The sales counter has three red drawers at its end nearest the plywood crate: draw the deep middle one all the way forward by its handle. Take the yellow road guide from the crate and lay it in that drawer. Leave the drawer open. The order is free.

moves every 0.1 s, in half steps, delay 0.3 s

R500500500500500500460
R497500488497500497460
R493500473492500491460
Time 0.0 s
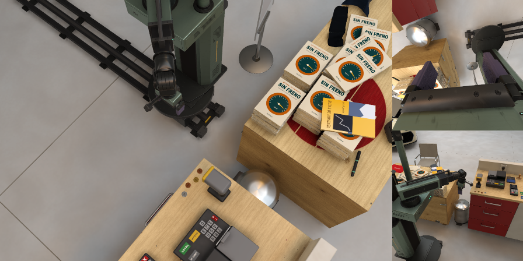C568 R459846414500600500422500563094e456798439

R487498454488498483460
R483494435483498477468
R480490424479500472500
R479486420477500471500
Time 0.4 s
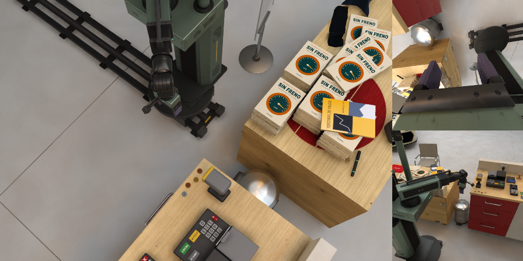C568 R458846410505600496422506563067e454798437

R478482418477500471500
R476478419477500471500
R475472417477498471500
R475468417477500471500
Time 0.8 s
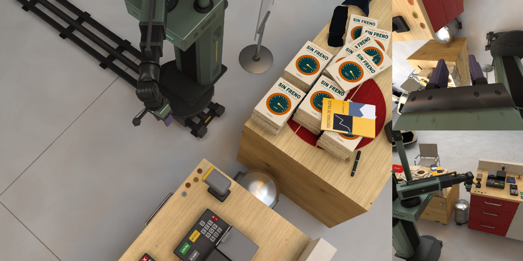C568 R454844393525595481426532559042e444798429

R474464420477500471500
R472460420475500472500
R470456421475500472500
R470454421476500469500
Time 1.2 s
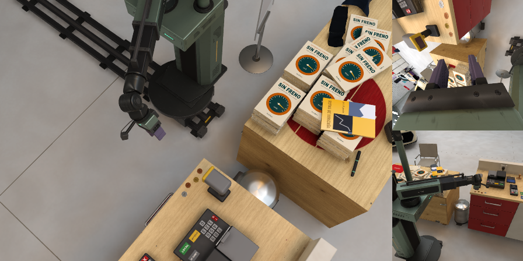C568 R448838375545582466436557552042e431798417

R469450422476500469500
R467448423477500471500
R466444425477502471500
R464442426476502469500
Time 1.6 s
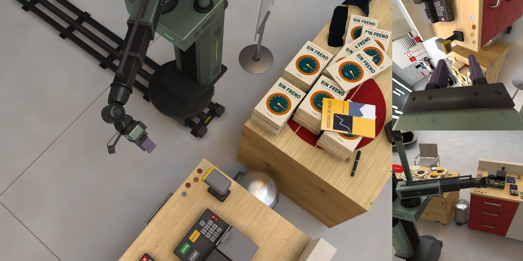C568 R442829358562563453450577539042e418798406

R465442430475500472500
R468446435477500473500
R473454448482500477500
R480466463487502484500
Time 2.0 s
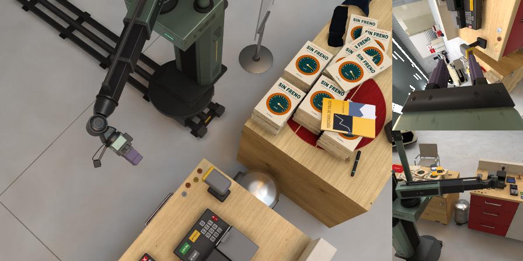C568 R433816339574536443471593522042e404798391

R489478479492502491500
hold
hold
hold
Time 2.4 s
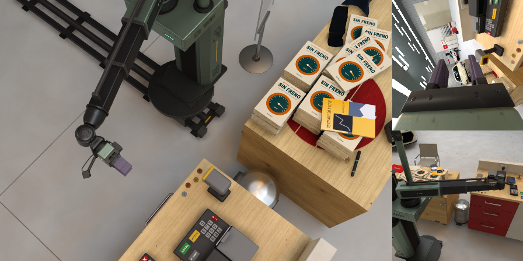C568 R428808331577521440483598513042e398798384

hold
R500502500
R500508500e499508498
R500516500e499518498
R500526500e499526498
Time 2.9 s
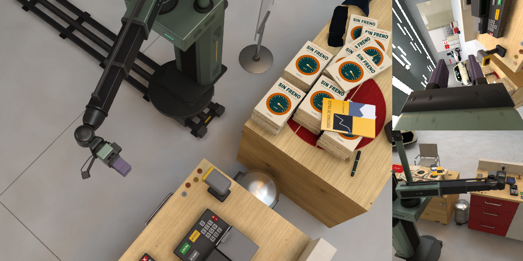C568 R428808331577521440483598513042e398798384

R500534500e499534498
R500542500e499540498
R500548500e499542498
R500554500e501544497
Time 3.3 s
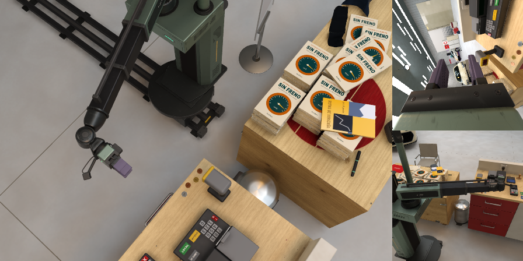C568 R428813331577521440483598513042e398803384

R502554499e501542497
R502552499e501542497
R500550500e499542498
R498550501e499542498
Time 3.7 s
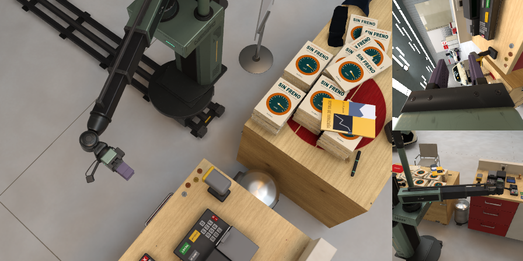C568 R428824331577522440482597514042e398813384

R500550500e499542498
R500550500e499542498
R500548500e499542498
R500548500e499542498
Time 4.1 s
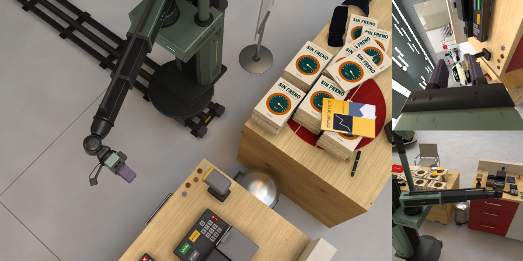C568 R428834331577523440482597514042e398823384

R500550500e499542498
R500550500e499542498
R500550500e499544498
R500548500e499542498
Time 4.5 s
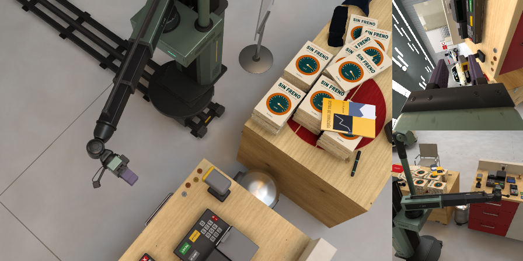C568 R428843331577522440482597514042e398831384

R500548500e499544498
R500550500e499542498
R500550500e499542498
R500550500e499542498
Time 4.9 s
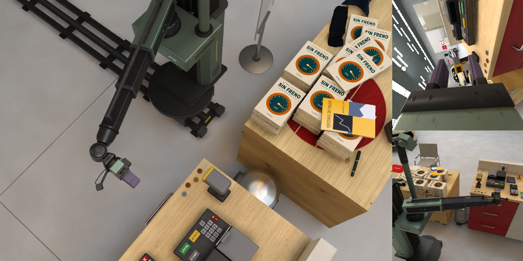C568 R428853331577522440482597514042e398841384

R500550500e499542498
R500550500e499542498
R500550500e499542498
R500550500e499542498
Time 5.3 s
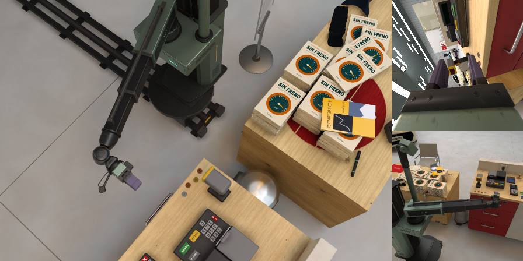C568 R428863331577523440482597514042e398851384

R500548500e499542498
R500544500e499542498
R500538500e497542499
R500528500e497534499
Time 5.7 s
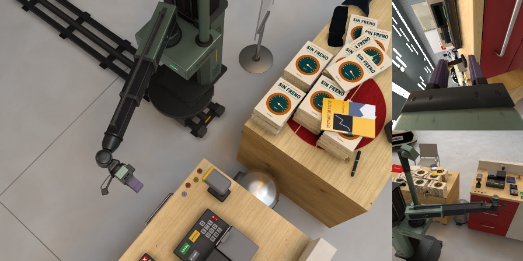C568 R428873331577523440482597514042e398861384

R500516500e499518498
R500506500e499506498
hold
hold
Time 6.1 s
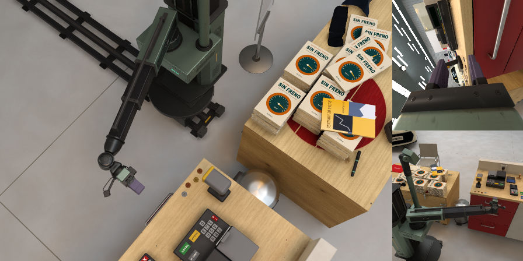C568 R428880331577521440483598513042e398870384

hold
R500504500
R500510500e499510498
R500518500e499518498
R500526500e499526498
R500534500e499534498
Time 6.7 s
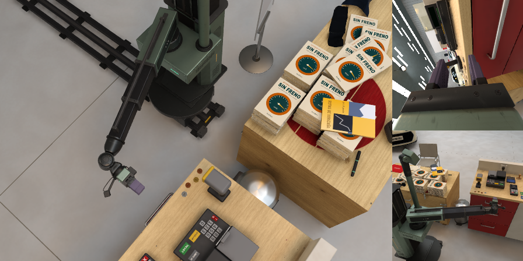C568 R428881331577521440483598513042e398871384

R500542500e499540498
R500548500e499542498
R500556500e501544497
R500556500e501542497
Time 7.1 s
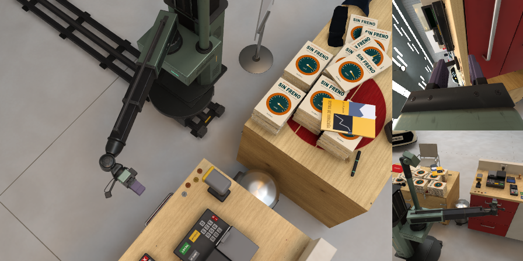C568 R428888331577521440483598513042e398879384

R500550500e499542498
R500550500e499542498
R500548500e499542498
R500548500e499542498
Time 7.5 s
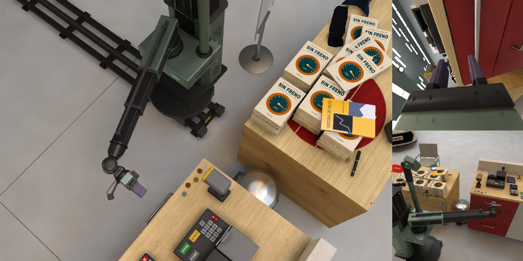C568 R428897331577523440482597514042e398886384

R500552500e499542498
R500552500e499542498
R500550500e499542498
R500550500e499542498
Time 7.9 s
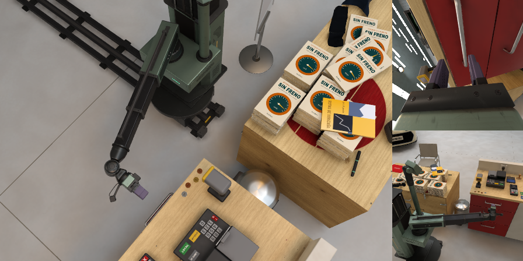C568 R428908331577523440482597514042e398899384

R500550500e499542498
R500550500e499544498
R500550500e499542498
R500548500e499542498
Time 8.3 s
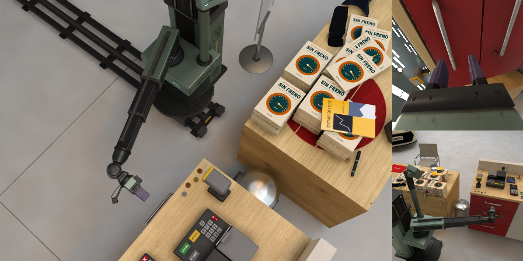C568 R428917331577523440482597514042e398906384

R500548500e499542498
R500550500e499542498
R500550500e499542498
R500550500e499542498
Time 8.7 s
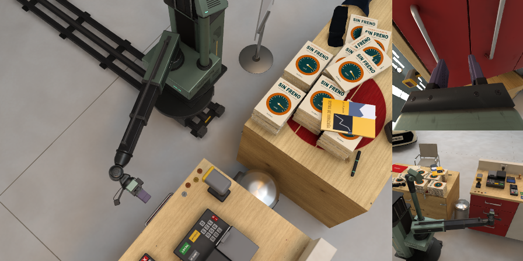C568 R428928331577523440482597514042e398919384

R500548500e499542498
R500548500e499544498
R500548500e499542498
R500548500e499542498
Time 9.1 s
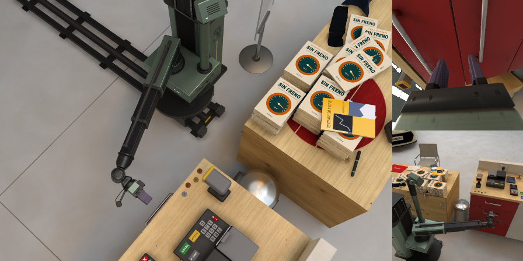C568 R428938331577523440482597514042e398929384

R500544500e499542498
R500536500e497542499
R500528500e497532499
R500516500e499518498
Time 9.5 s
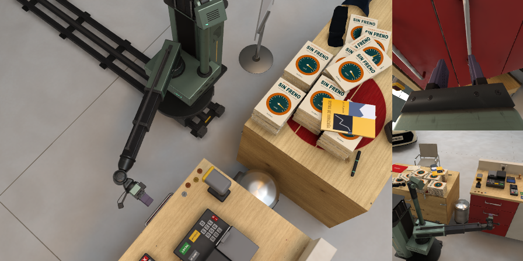C568 R428948331577522440482598513042e398939384

R500506500e499508498
hold
hold
R512506488503500501500
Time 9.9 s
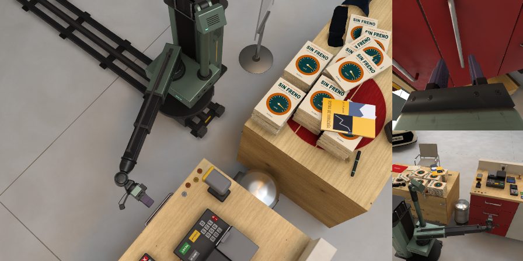C568 R428953331577521440483598513042e398943384

R526510476504500505500
R537514469505500507500
R541516465506500508500
R541516463506500508500
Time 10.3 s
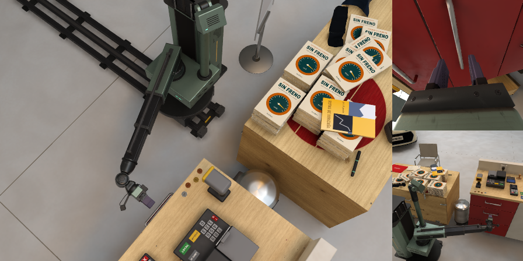C568 R430954329577522440483597514042e399943383

R536514467505500507500
R529512477504500505500
R521510482503500503500
R519508483503500503500
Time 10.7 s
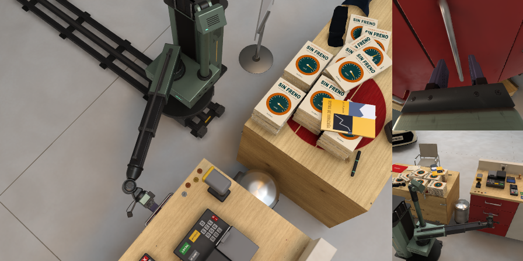C568 R440958320575530441477596518042e409943373

R516506487502500504500
R508502492
hold
hold
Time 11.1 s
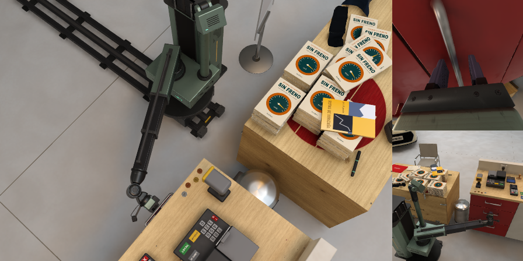C568 R444960317575533442474595520042e413944369

R500500500500500500460
R500500500500500500460
R500500500500500500460
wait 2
R500500500500500500469
hold
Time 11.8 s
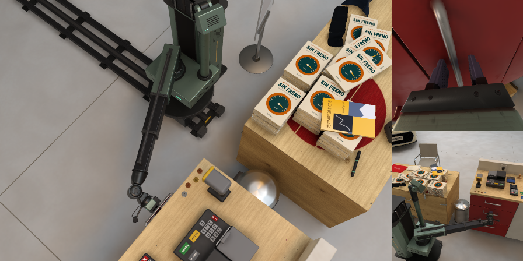C568 R445960316575533442474594520039e413944369

hold
hold
hold
hold
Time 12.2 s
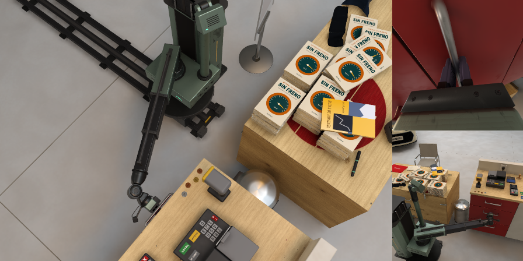C568 R445959316575533442474595520012e413944369

hold
R484502513
R466502528
R447502543
R435502552501500502500
R423502559
R418502563
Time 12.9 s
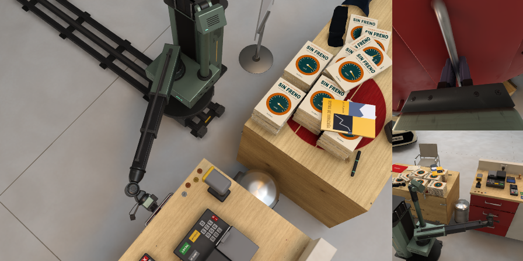C568 R440959320575532442475595520012e410944372

R415502565
R416502562
R416502562
R414502563
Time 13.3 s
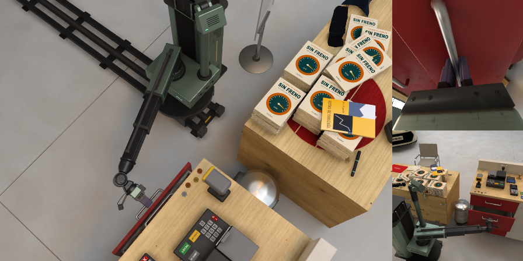C568 R421959335575532442475595520012e393944387

R414502563
R413502561
R413502561
R412502560
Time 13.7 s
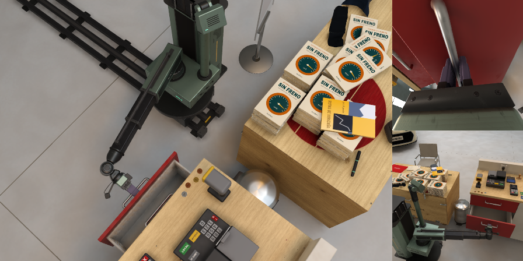C568 R404959349575532443475595520012e378944400

R414502559
R417502555
R427502547
R438502538
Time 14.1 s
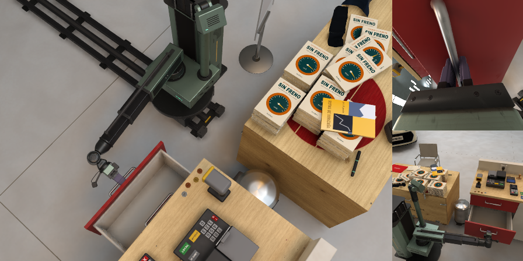C568 R386959363575532443474595520012e363944412

R452502525
R463502516
R470502511
R473502509
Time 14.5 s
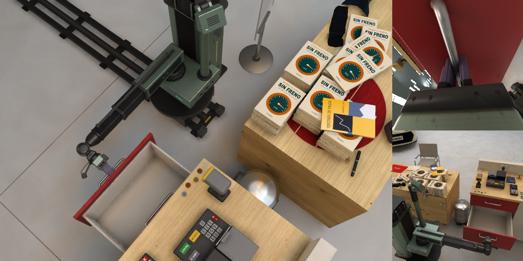C568 R375959372575533443474595520012e354944419

R479502502
hold
hold
R488502497501502502530
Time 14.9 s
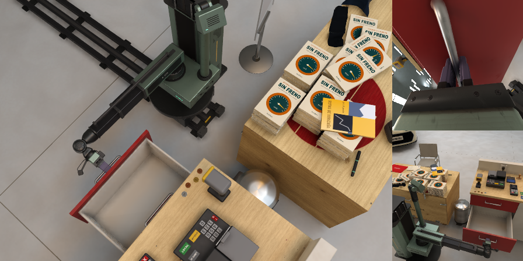C568 R370959376575533443474595520012e350944423

hold
hold
hold
hold
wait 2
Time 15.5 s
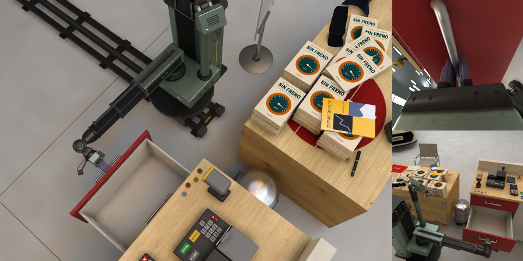C568 R370959375575533443474594521014e349943423

hold
R495498504497500499500
R486492513497500497500
R476488519495500493500
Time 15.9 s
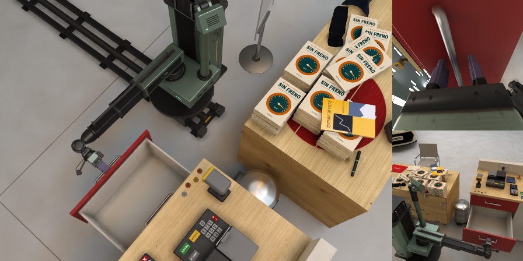C568 R369960375574533442474594521042e349943422

R469484524494500492500
R471484523494500492500
R477486518495500493500
R485492511
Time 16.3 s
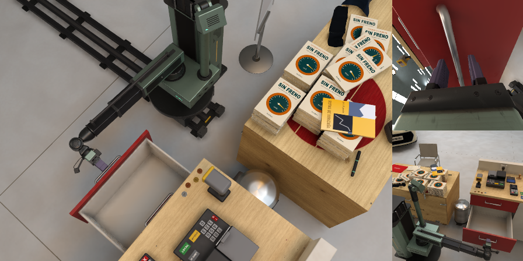C568 R364957379576528441478596517042e344943426

hold
hold
R500498500
hold
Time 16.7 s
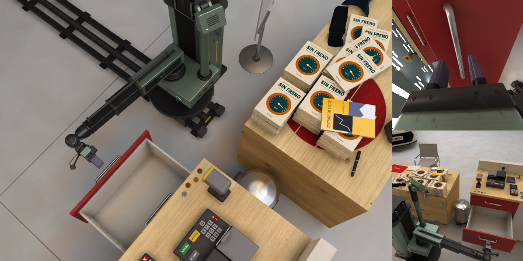C568 R360955382576525440481597515042e341943429

R500498500
R500492500499500498500e500494500
R500480500e500482500
R500470500e500470500
R500460500e500462500
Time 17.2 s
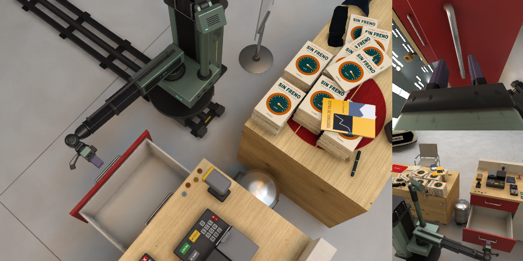C568 R360955382576524440481597515042e341943429

R500452500e500458500
R500446500e498456501
R500448500e498456501
R500450500e500458500
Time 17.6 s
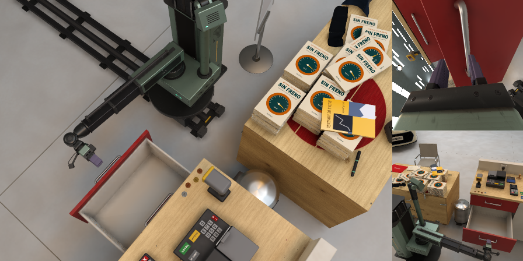C568 R360949382577524440481597515042e341937429

R500448500e500458500
R500450500502500504500e500458500
R500452500e500458500
R500452500e500458500
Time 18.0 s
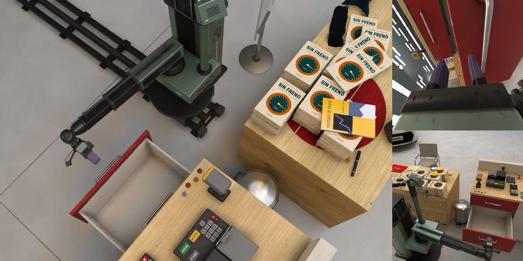C568 R360937382577522440482597514042e340925429

R500448500e500458500
R500448500e500456500
R500452500e500458500
R500450500e500458500
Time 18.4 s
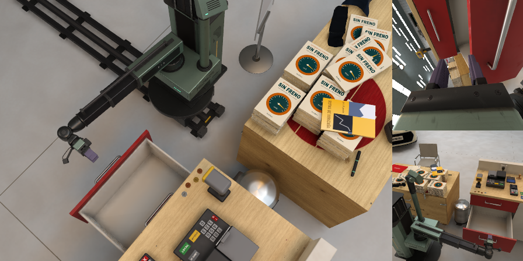C568 R360927382577522440482597514042e341915429

R500452500e500458500
R500450500e500458500
R500452500e500458500
R500450500e500458500
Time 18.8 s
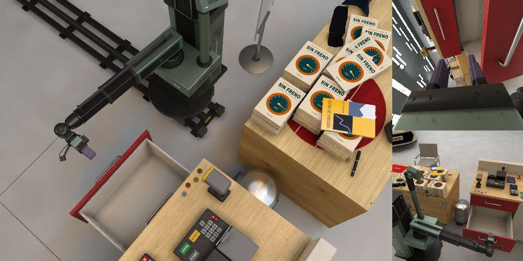C568 R360918382577522440482597514042e341907429

R500450500e500458500
R500454500e500458500
R500462500e500458500
R500474500e502468499
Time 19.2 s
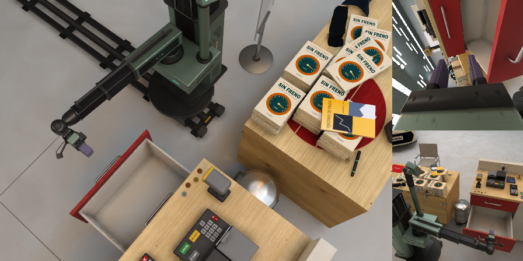C568 R360908382577522440482597514042e341897429

R500486500e500484500
hold
hold
hold
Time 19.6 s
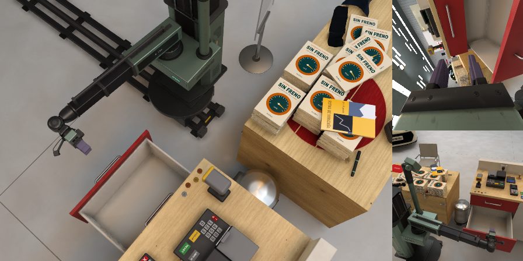C568 R360900382576524440481597515042e341888429

hold
R522500501500496500497
R549500503500492500500
R573500503500488500500
R589500503500484500500
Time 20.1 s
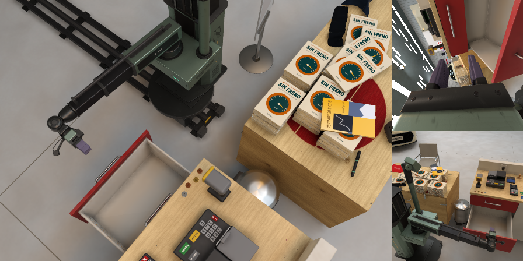C568 R361899382577524441481597515042e342888429

R602500504500482500500
R605500505502482499500
R606500504502482499500
R606498504499482498500
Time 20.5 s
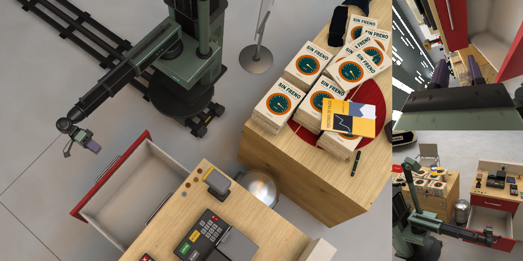C568 R378900382582524449479597513039e357888426

R605498507499482498500
R605500507500484500500
R607500506500484500500
R605500507500484500500
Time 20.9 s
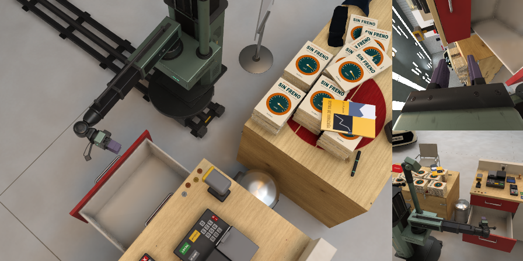C568 R402899384589524460478597510039e375888424

R605500507500484500500
R606500509500484500500
R604500510500484500500
R605498511500484500500
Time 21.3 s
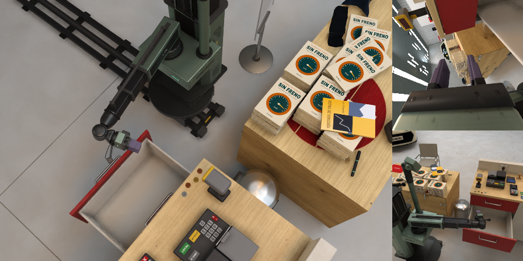C568 R426899385593524471477597508039e394888421

R605498511500484500500
R604500514500484500500
R605500516500486500500
R605498516500486500500
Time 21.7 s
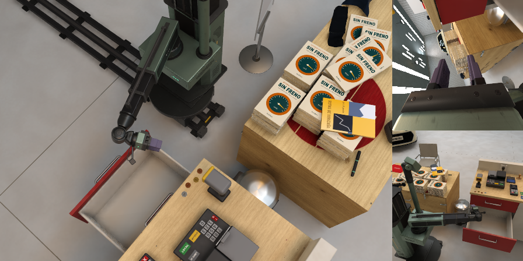C568 R450899388595524483476597505039e413888419

R603498517499486498500
R602500519500486500500
R603500521500488500500
R604500518500488500500
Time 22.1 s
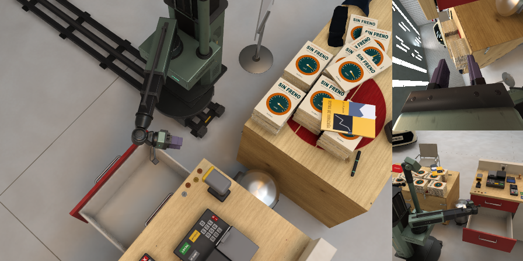C568 R470900391597524492476597502039e427888419

R604500518497486499500
R604500518497486499500
R604500518500488500500
R604500518500488500500
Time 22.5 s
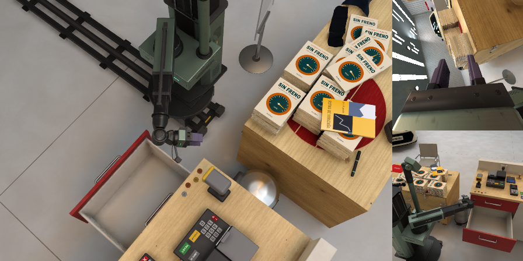C568 R496900396597525503475597499039e450888419

R603498517499486498500
R604498514499486498500
R604500510500486500500
R603500508500486500500
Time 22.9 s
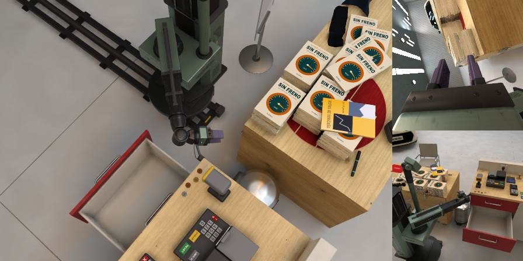C568 R519900400596525513476597496039e470888418

R604500503499486498500
R606498502499484498500
R604498499499482498500
R605500496500482500500
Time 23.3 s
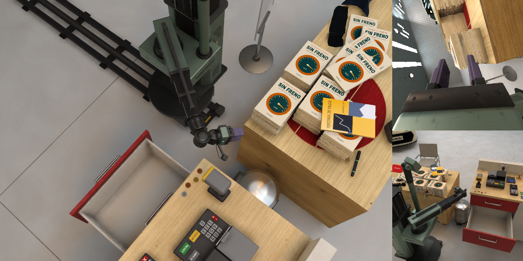C568 R542900403594525524476597493039e490888414

R604500494500482500500
R602498495502482499500
R601498496502482499500
R601498496500482500500
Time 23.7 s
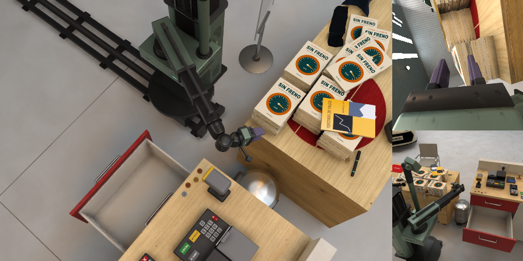C568 R565900403590525536478597489039e513888406

R598498495499480498500
R596498496502480499500
R595498498502480499500
R592498502502480499500
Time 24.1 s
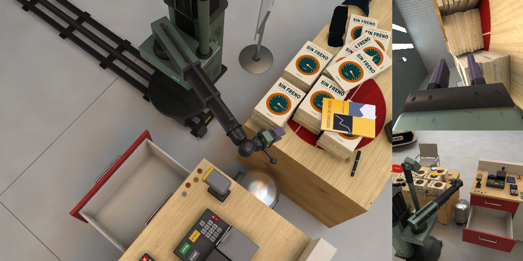C568 R585899402585524547479597487039e530888400

R586498502502482499500
R576498504502484499500
R556498504502486499500
R538498501500490500500
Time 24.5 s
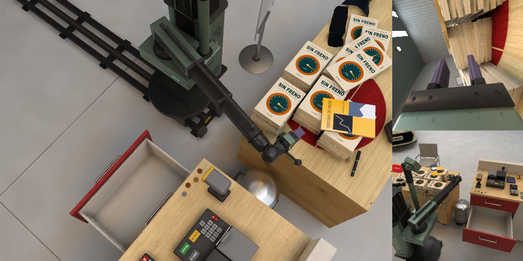C568 R608899402575523562482597485039e559888391

R518500501
R504500500500500500500
hold
hold
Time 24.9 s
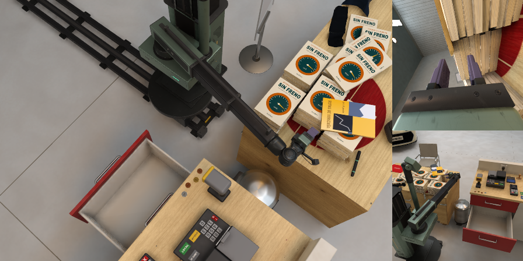C568 R619899403569523568484597484039e569888388

R514500513
R529500527
R537500534
R535500535
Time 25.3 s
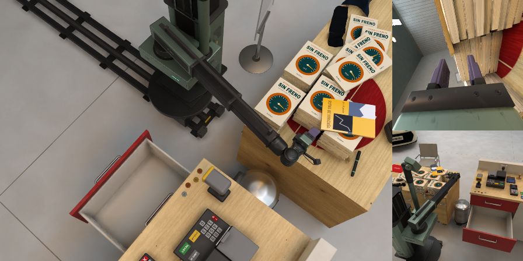C568 R621899404569523569484597484039e571888389

R530500529
R522500521
R519500518
R515498515502500499461
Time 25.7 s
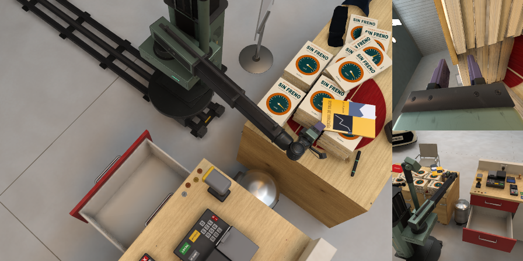C568 R628899411569523568484597484039e577888396

R508488508504500494500
R500476500509500490500
R497472497512500488500
R497472497512500488500
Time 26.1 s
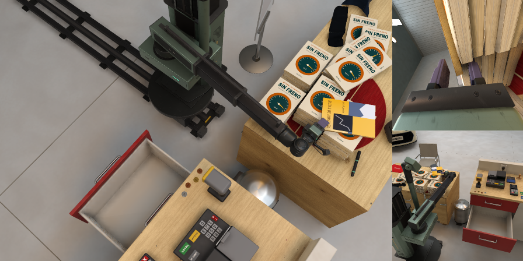C568 R631898414569522569484598485039e580888398

R497482497508500492500
R499494498
R500488500505500496500
R499478498509500490500
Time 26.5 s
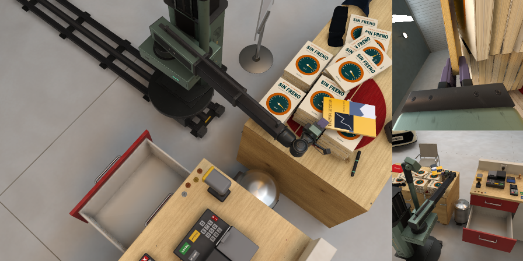C568 R631893414571510570493599493011e579888397

R496472495510500487500
R492470492510500487500
R490474491510500489500
R491478493509500492500
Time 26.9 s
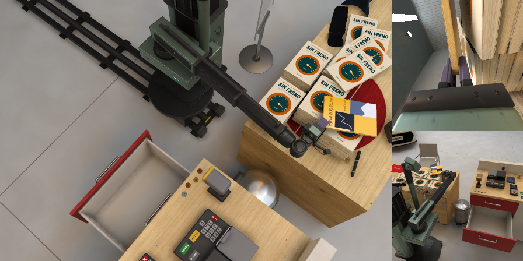C568 R631889413571503571497600498011e578888397

R494486496
R499492498502500495500
hold
hold
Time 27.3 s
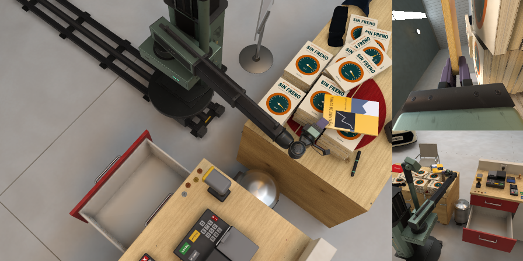C568 R629886412571496570502600504011e577888395

hold
R498496501500500496500
R487496501502502495500
R470494500502502495500
R446494497502504495500
R425490498500506496500
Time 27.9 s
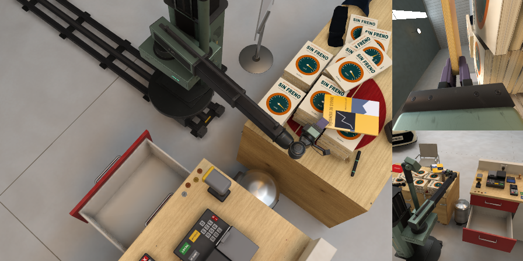C568 R629885412571495570503600503011e576888396

R407490496500506496500
R399492498502508495500
R394494496503510497500
R393494498501510497500
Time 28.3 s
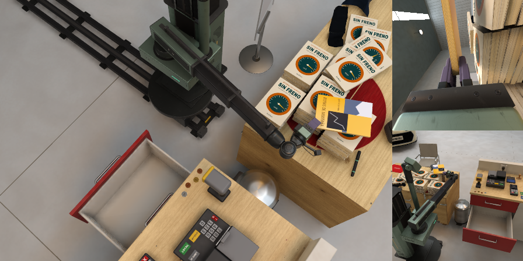C568 R618885411573494568505600504011e565888397

R393494498501510497500
R393496500502510499500
R393496500502510499500
R393496500502512499500
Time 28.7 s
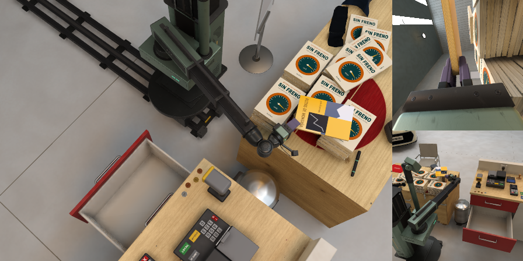C568 R592885410579493561506600504011e536888401

R394496502502514499500
R395496504500514500500
R396496506500514500500
R396496506501514497500
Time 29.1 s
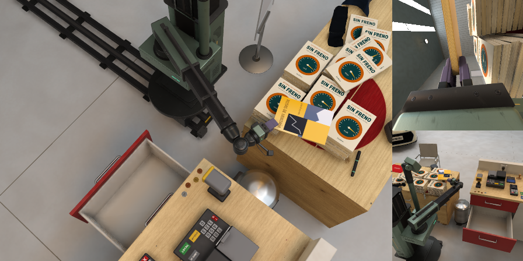C568 R568885410584493554505600505011e512888407

R397498508501514497500
R397498508501516497500
R397496509503518497500
R400494510503518497500
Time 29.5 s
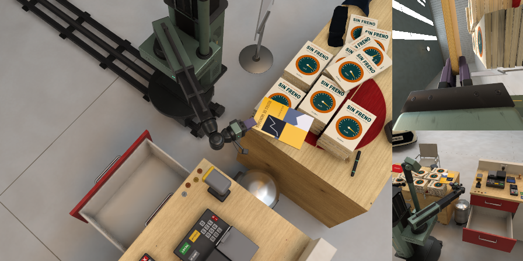C568 R545885411590494544504600505011e489888414

R401494512501520497500
R400494510500522496500
R400492510500522496500
R400492510498524496500
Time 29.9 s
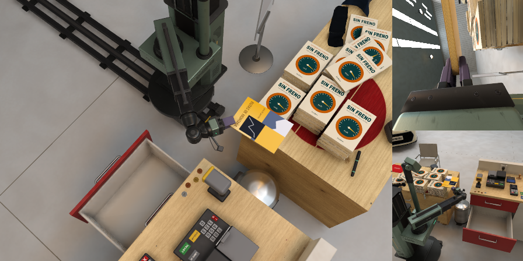C568 R522885414595494530505600506011e467888425

R400490510498526494500
R399488509497528493500
R399488504497532493500
R398486500497534493500
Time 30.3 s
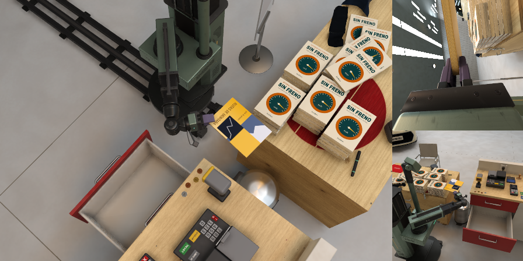C568 R502885416599493514506600505011e452888433

R401486497497534493500
R406488490497536493500
R411490482498536494500
R415490475498536496500
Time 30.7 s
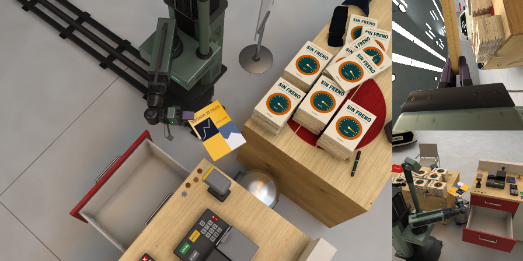C568 R479883417599490490511599501011e434888446

R417494470501536497500
R420498465504536498500
R423504457504536500500
R427508453507536501500
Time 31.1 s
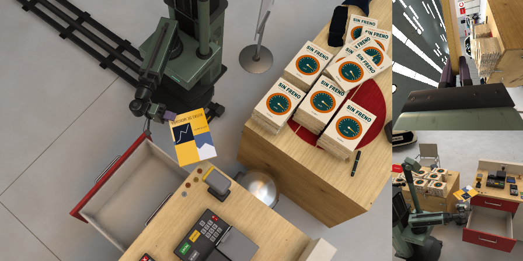C568 R457882413590487459513599497011e419888457

R431514447512534502500
R435520445514532503500
R441526443516530506500
R444530441518530507500
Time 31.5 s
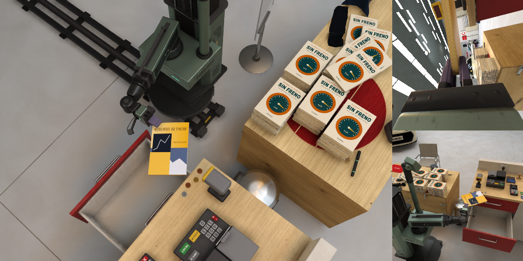C568 R440884403576492435511599501011e413888458

R450534439518528507500
R456536438519526509500
R462538438520526511500
R468540435522524515500
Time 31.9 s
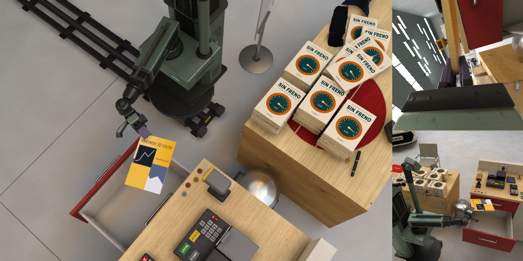C568 R427891391558507419508599514011e409888452

R476542434522522517500
R481542432521522517500
R492542431520520522500
R502540429519516524500
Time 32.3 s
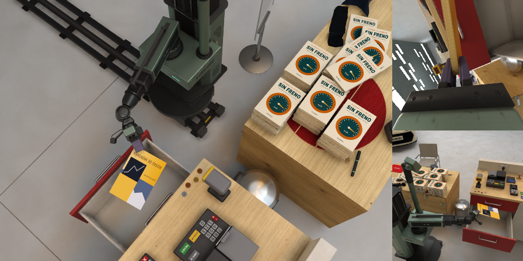C568 R420901377540528413503595531011e410887442

R513538429520514526500
R523534431518512527500
R528528438516508528500
R527522447515506524500
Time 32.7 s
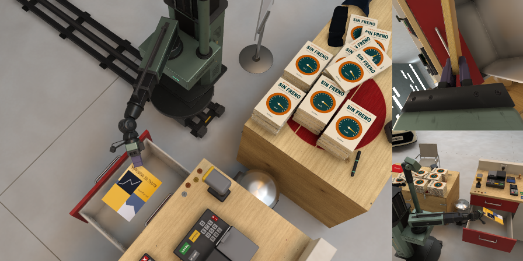C568 R418911362520548415494588548011e417887426

R524516459511504519500
R519508474506502515500
R512502486502502510500
R504498494500500504500
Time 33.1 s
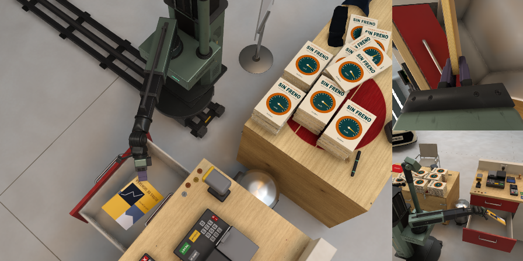C568 R424918350503562422482577561011e427887412

R501496497497498503500
R500496500
hold
R500498500496500502500
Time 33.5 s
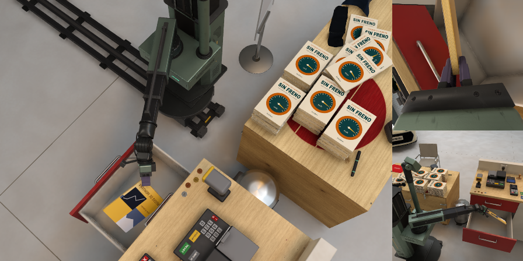C568 R426919347499565424478574563011e429887409

hold
R500502500497500503500
R500512500e503514501
R500524500e501526502
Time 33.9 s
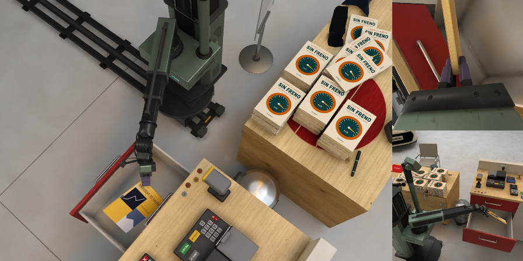C568 R426919347499564423477575563011e429888409

R500534500e501536502
R501544502e500542500
R501552502e501544497
R500554500e500544496
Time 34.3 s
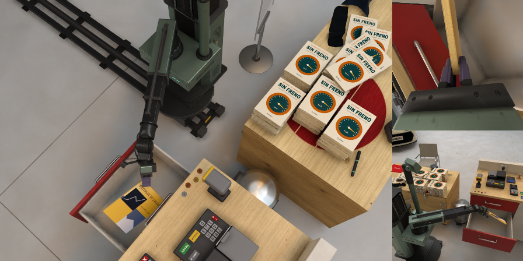C568 R426923347498564423477574563011e430893409

R500548500e500542500
R500548500e501542502
R500548500e501542502
R500546500e501542502
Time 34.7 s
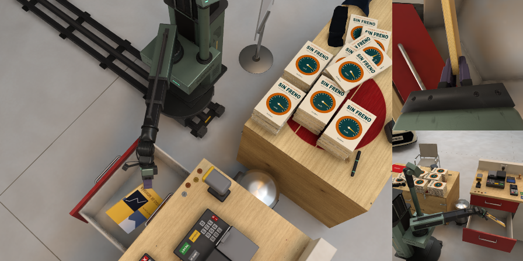C568 R426933347498566425477573564011e430901409

R500548500e501542502
R500548500e501542502
R500550500e501542502
R499546503e501542502
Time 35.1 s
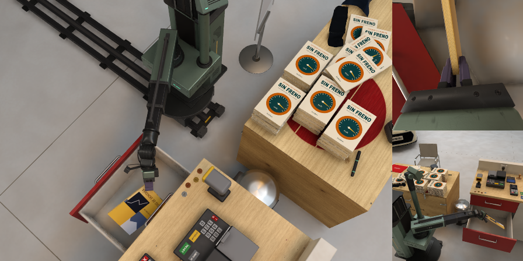C568 R426943347498565424477573564011e430911409

R500548500e501542502
R500546500e501542502
R500548500e501542502
R499546503e501542502
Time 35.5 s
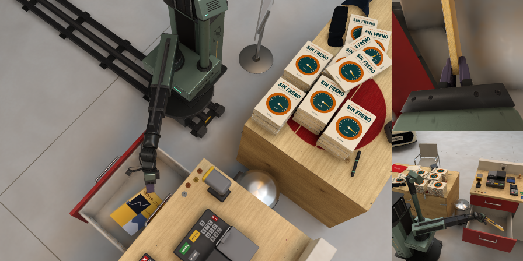C568 R426954347498565424477573564011e430923409

R500540500e502544504
R500530500e501538506
R500518500e501524502
hold
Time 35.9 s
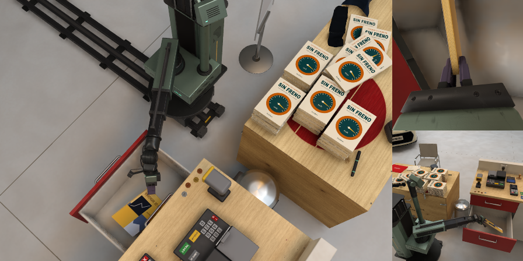C568 R426963347498565424477573564011e430931409

hold
hold
hold
R500502500502500499519
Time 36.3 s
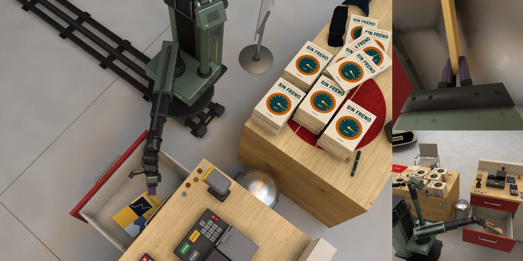C568 R426967347498563422476575561011e430936410

hold
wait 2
R500502500
hold
R500504500503502497522
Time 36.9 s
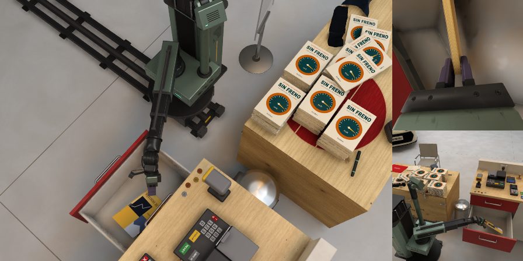C568 R426967347498563423477575562030e430936409

R500516500511508491500
R500528500520512487531
R499528498522514486500
R499524498521512489527
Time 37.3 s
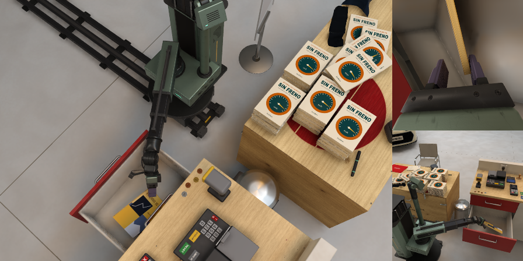C568 R426969347498567425481573566052e430936408

R500518500518510490500
R501516502516510491500
R502514504515508494500
R502512504512506497500
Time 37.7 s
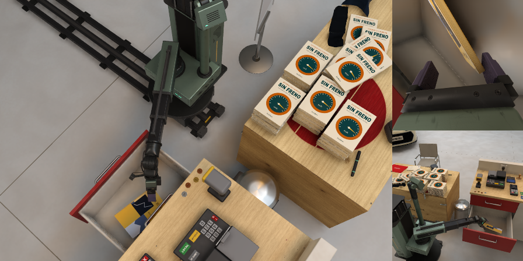C568 R426974347498577436494563577094e429936403

R500512504512504497500
R500512504514502496500
R499512509514502498500
R499512513514502498500
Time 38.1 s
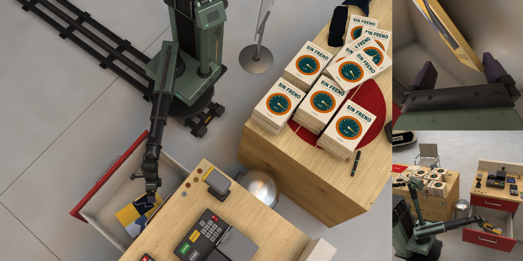C568 R426977348498583444500556583094e430936400

R500514515517502499500
R501514517520500500500
R502512519519500498500
R501510523514500498500
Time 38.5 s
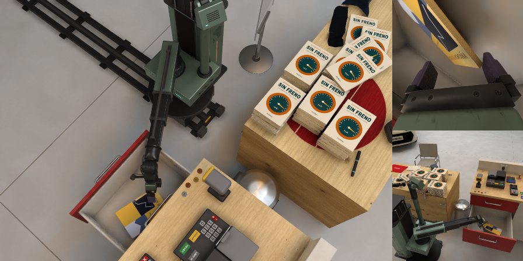C568 R426980350499589454502546589094e429936397

R499506529509500501500
R500502530
R502500519
hold
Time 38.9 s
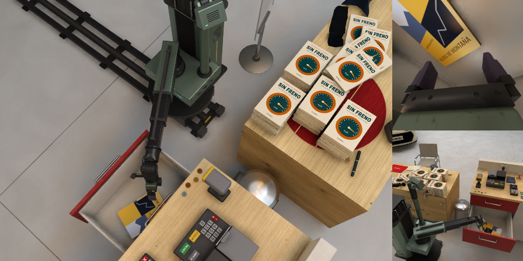C568 R426982355499593463503537593093e429936397

hold
hold
R500496500
R500488500e500488500
R500476500e498478501
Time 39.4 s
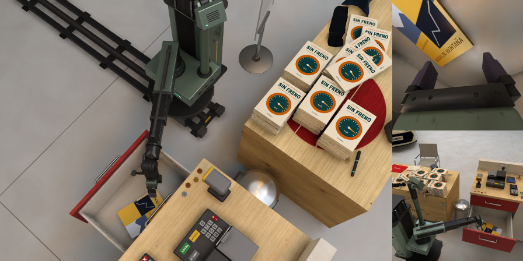C568 R426982358499593464502536593093e430936400

R500466500e500466500
R500456500e499460503
R500446500e500458504
R500444500e501456506
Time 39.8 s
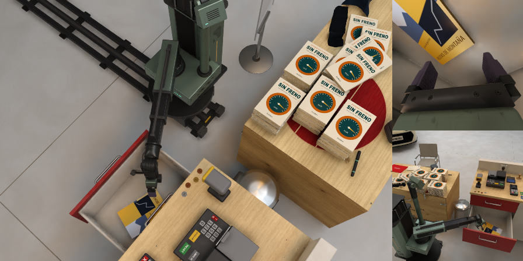C568 R426977358499593464502536593093e429932400

R500444500e500456504
R500444500e499458503
R500446500e499458503
R500446500e500458500
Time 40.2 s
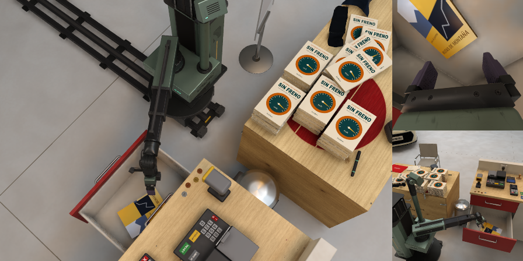C568 R426967358499593463502537593093e430922401

R500444500e499458503
R500446500e501458502
R500444500e499458503
R500446500e500458500
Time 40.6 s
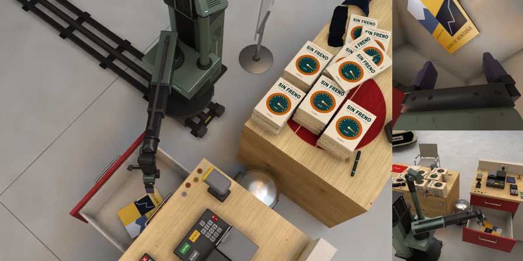C568 R426958358499593463502537593093e429914401

R500444500e500458500
R500444500e501458502
R500446500e500458500
R500448500e500458500
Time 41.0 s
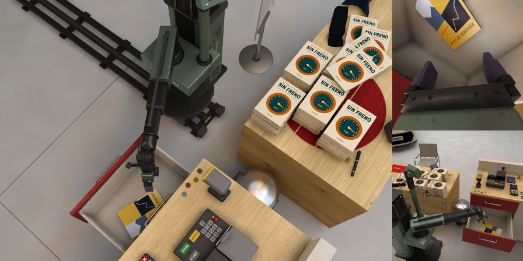C568 R426947358499593463502537593093e430902401

R500454500e499458498
R500464500e500462496
R499478498e499478498
hold
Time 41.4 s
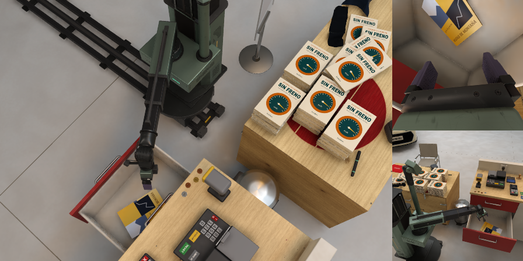C568 R426937358499593464502536593093e429892400

hold
hold
hold
hold
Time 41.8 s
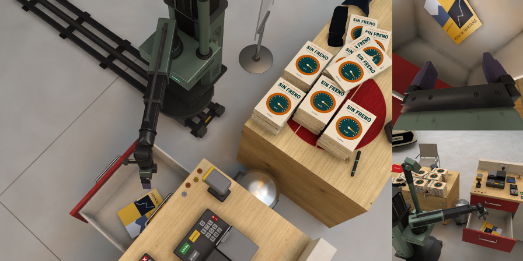C568 R426934358499593464502536593093e429889400

hold
hold
hold
hold
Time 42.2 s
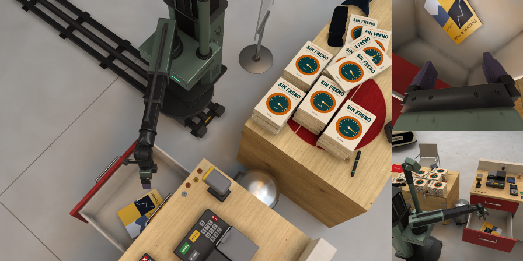C568 R426934358499593464502536593093e429889400

hold
hold
hold
hold
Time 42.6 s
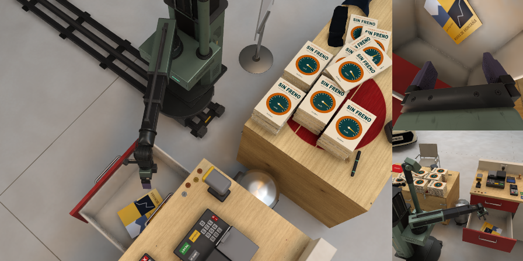C568 R426934358499593464502536593093e429889400

done
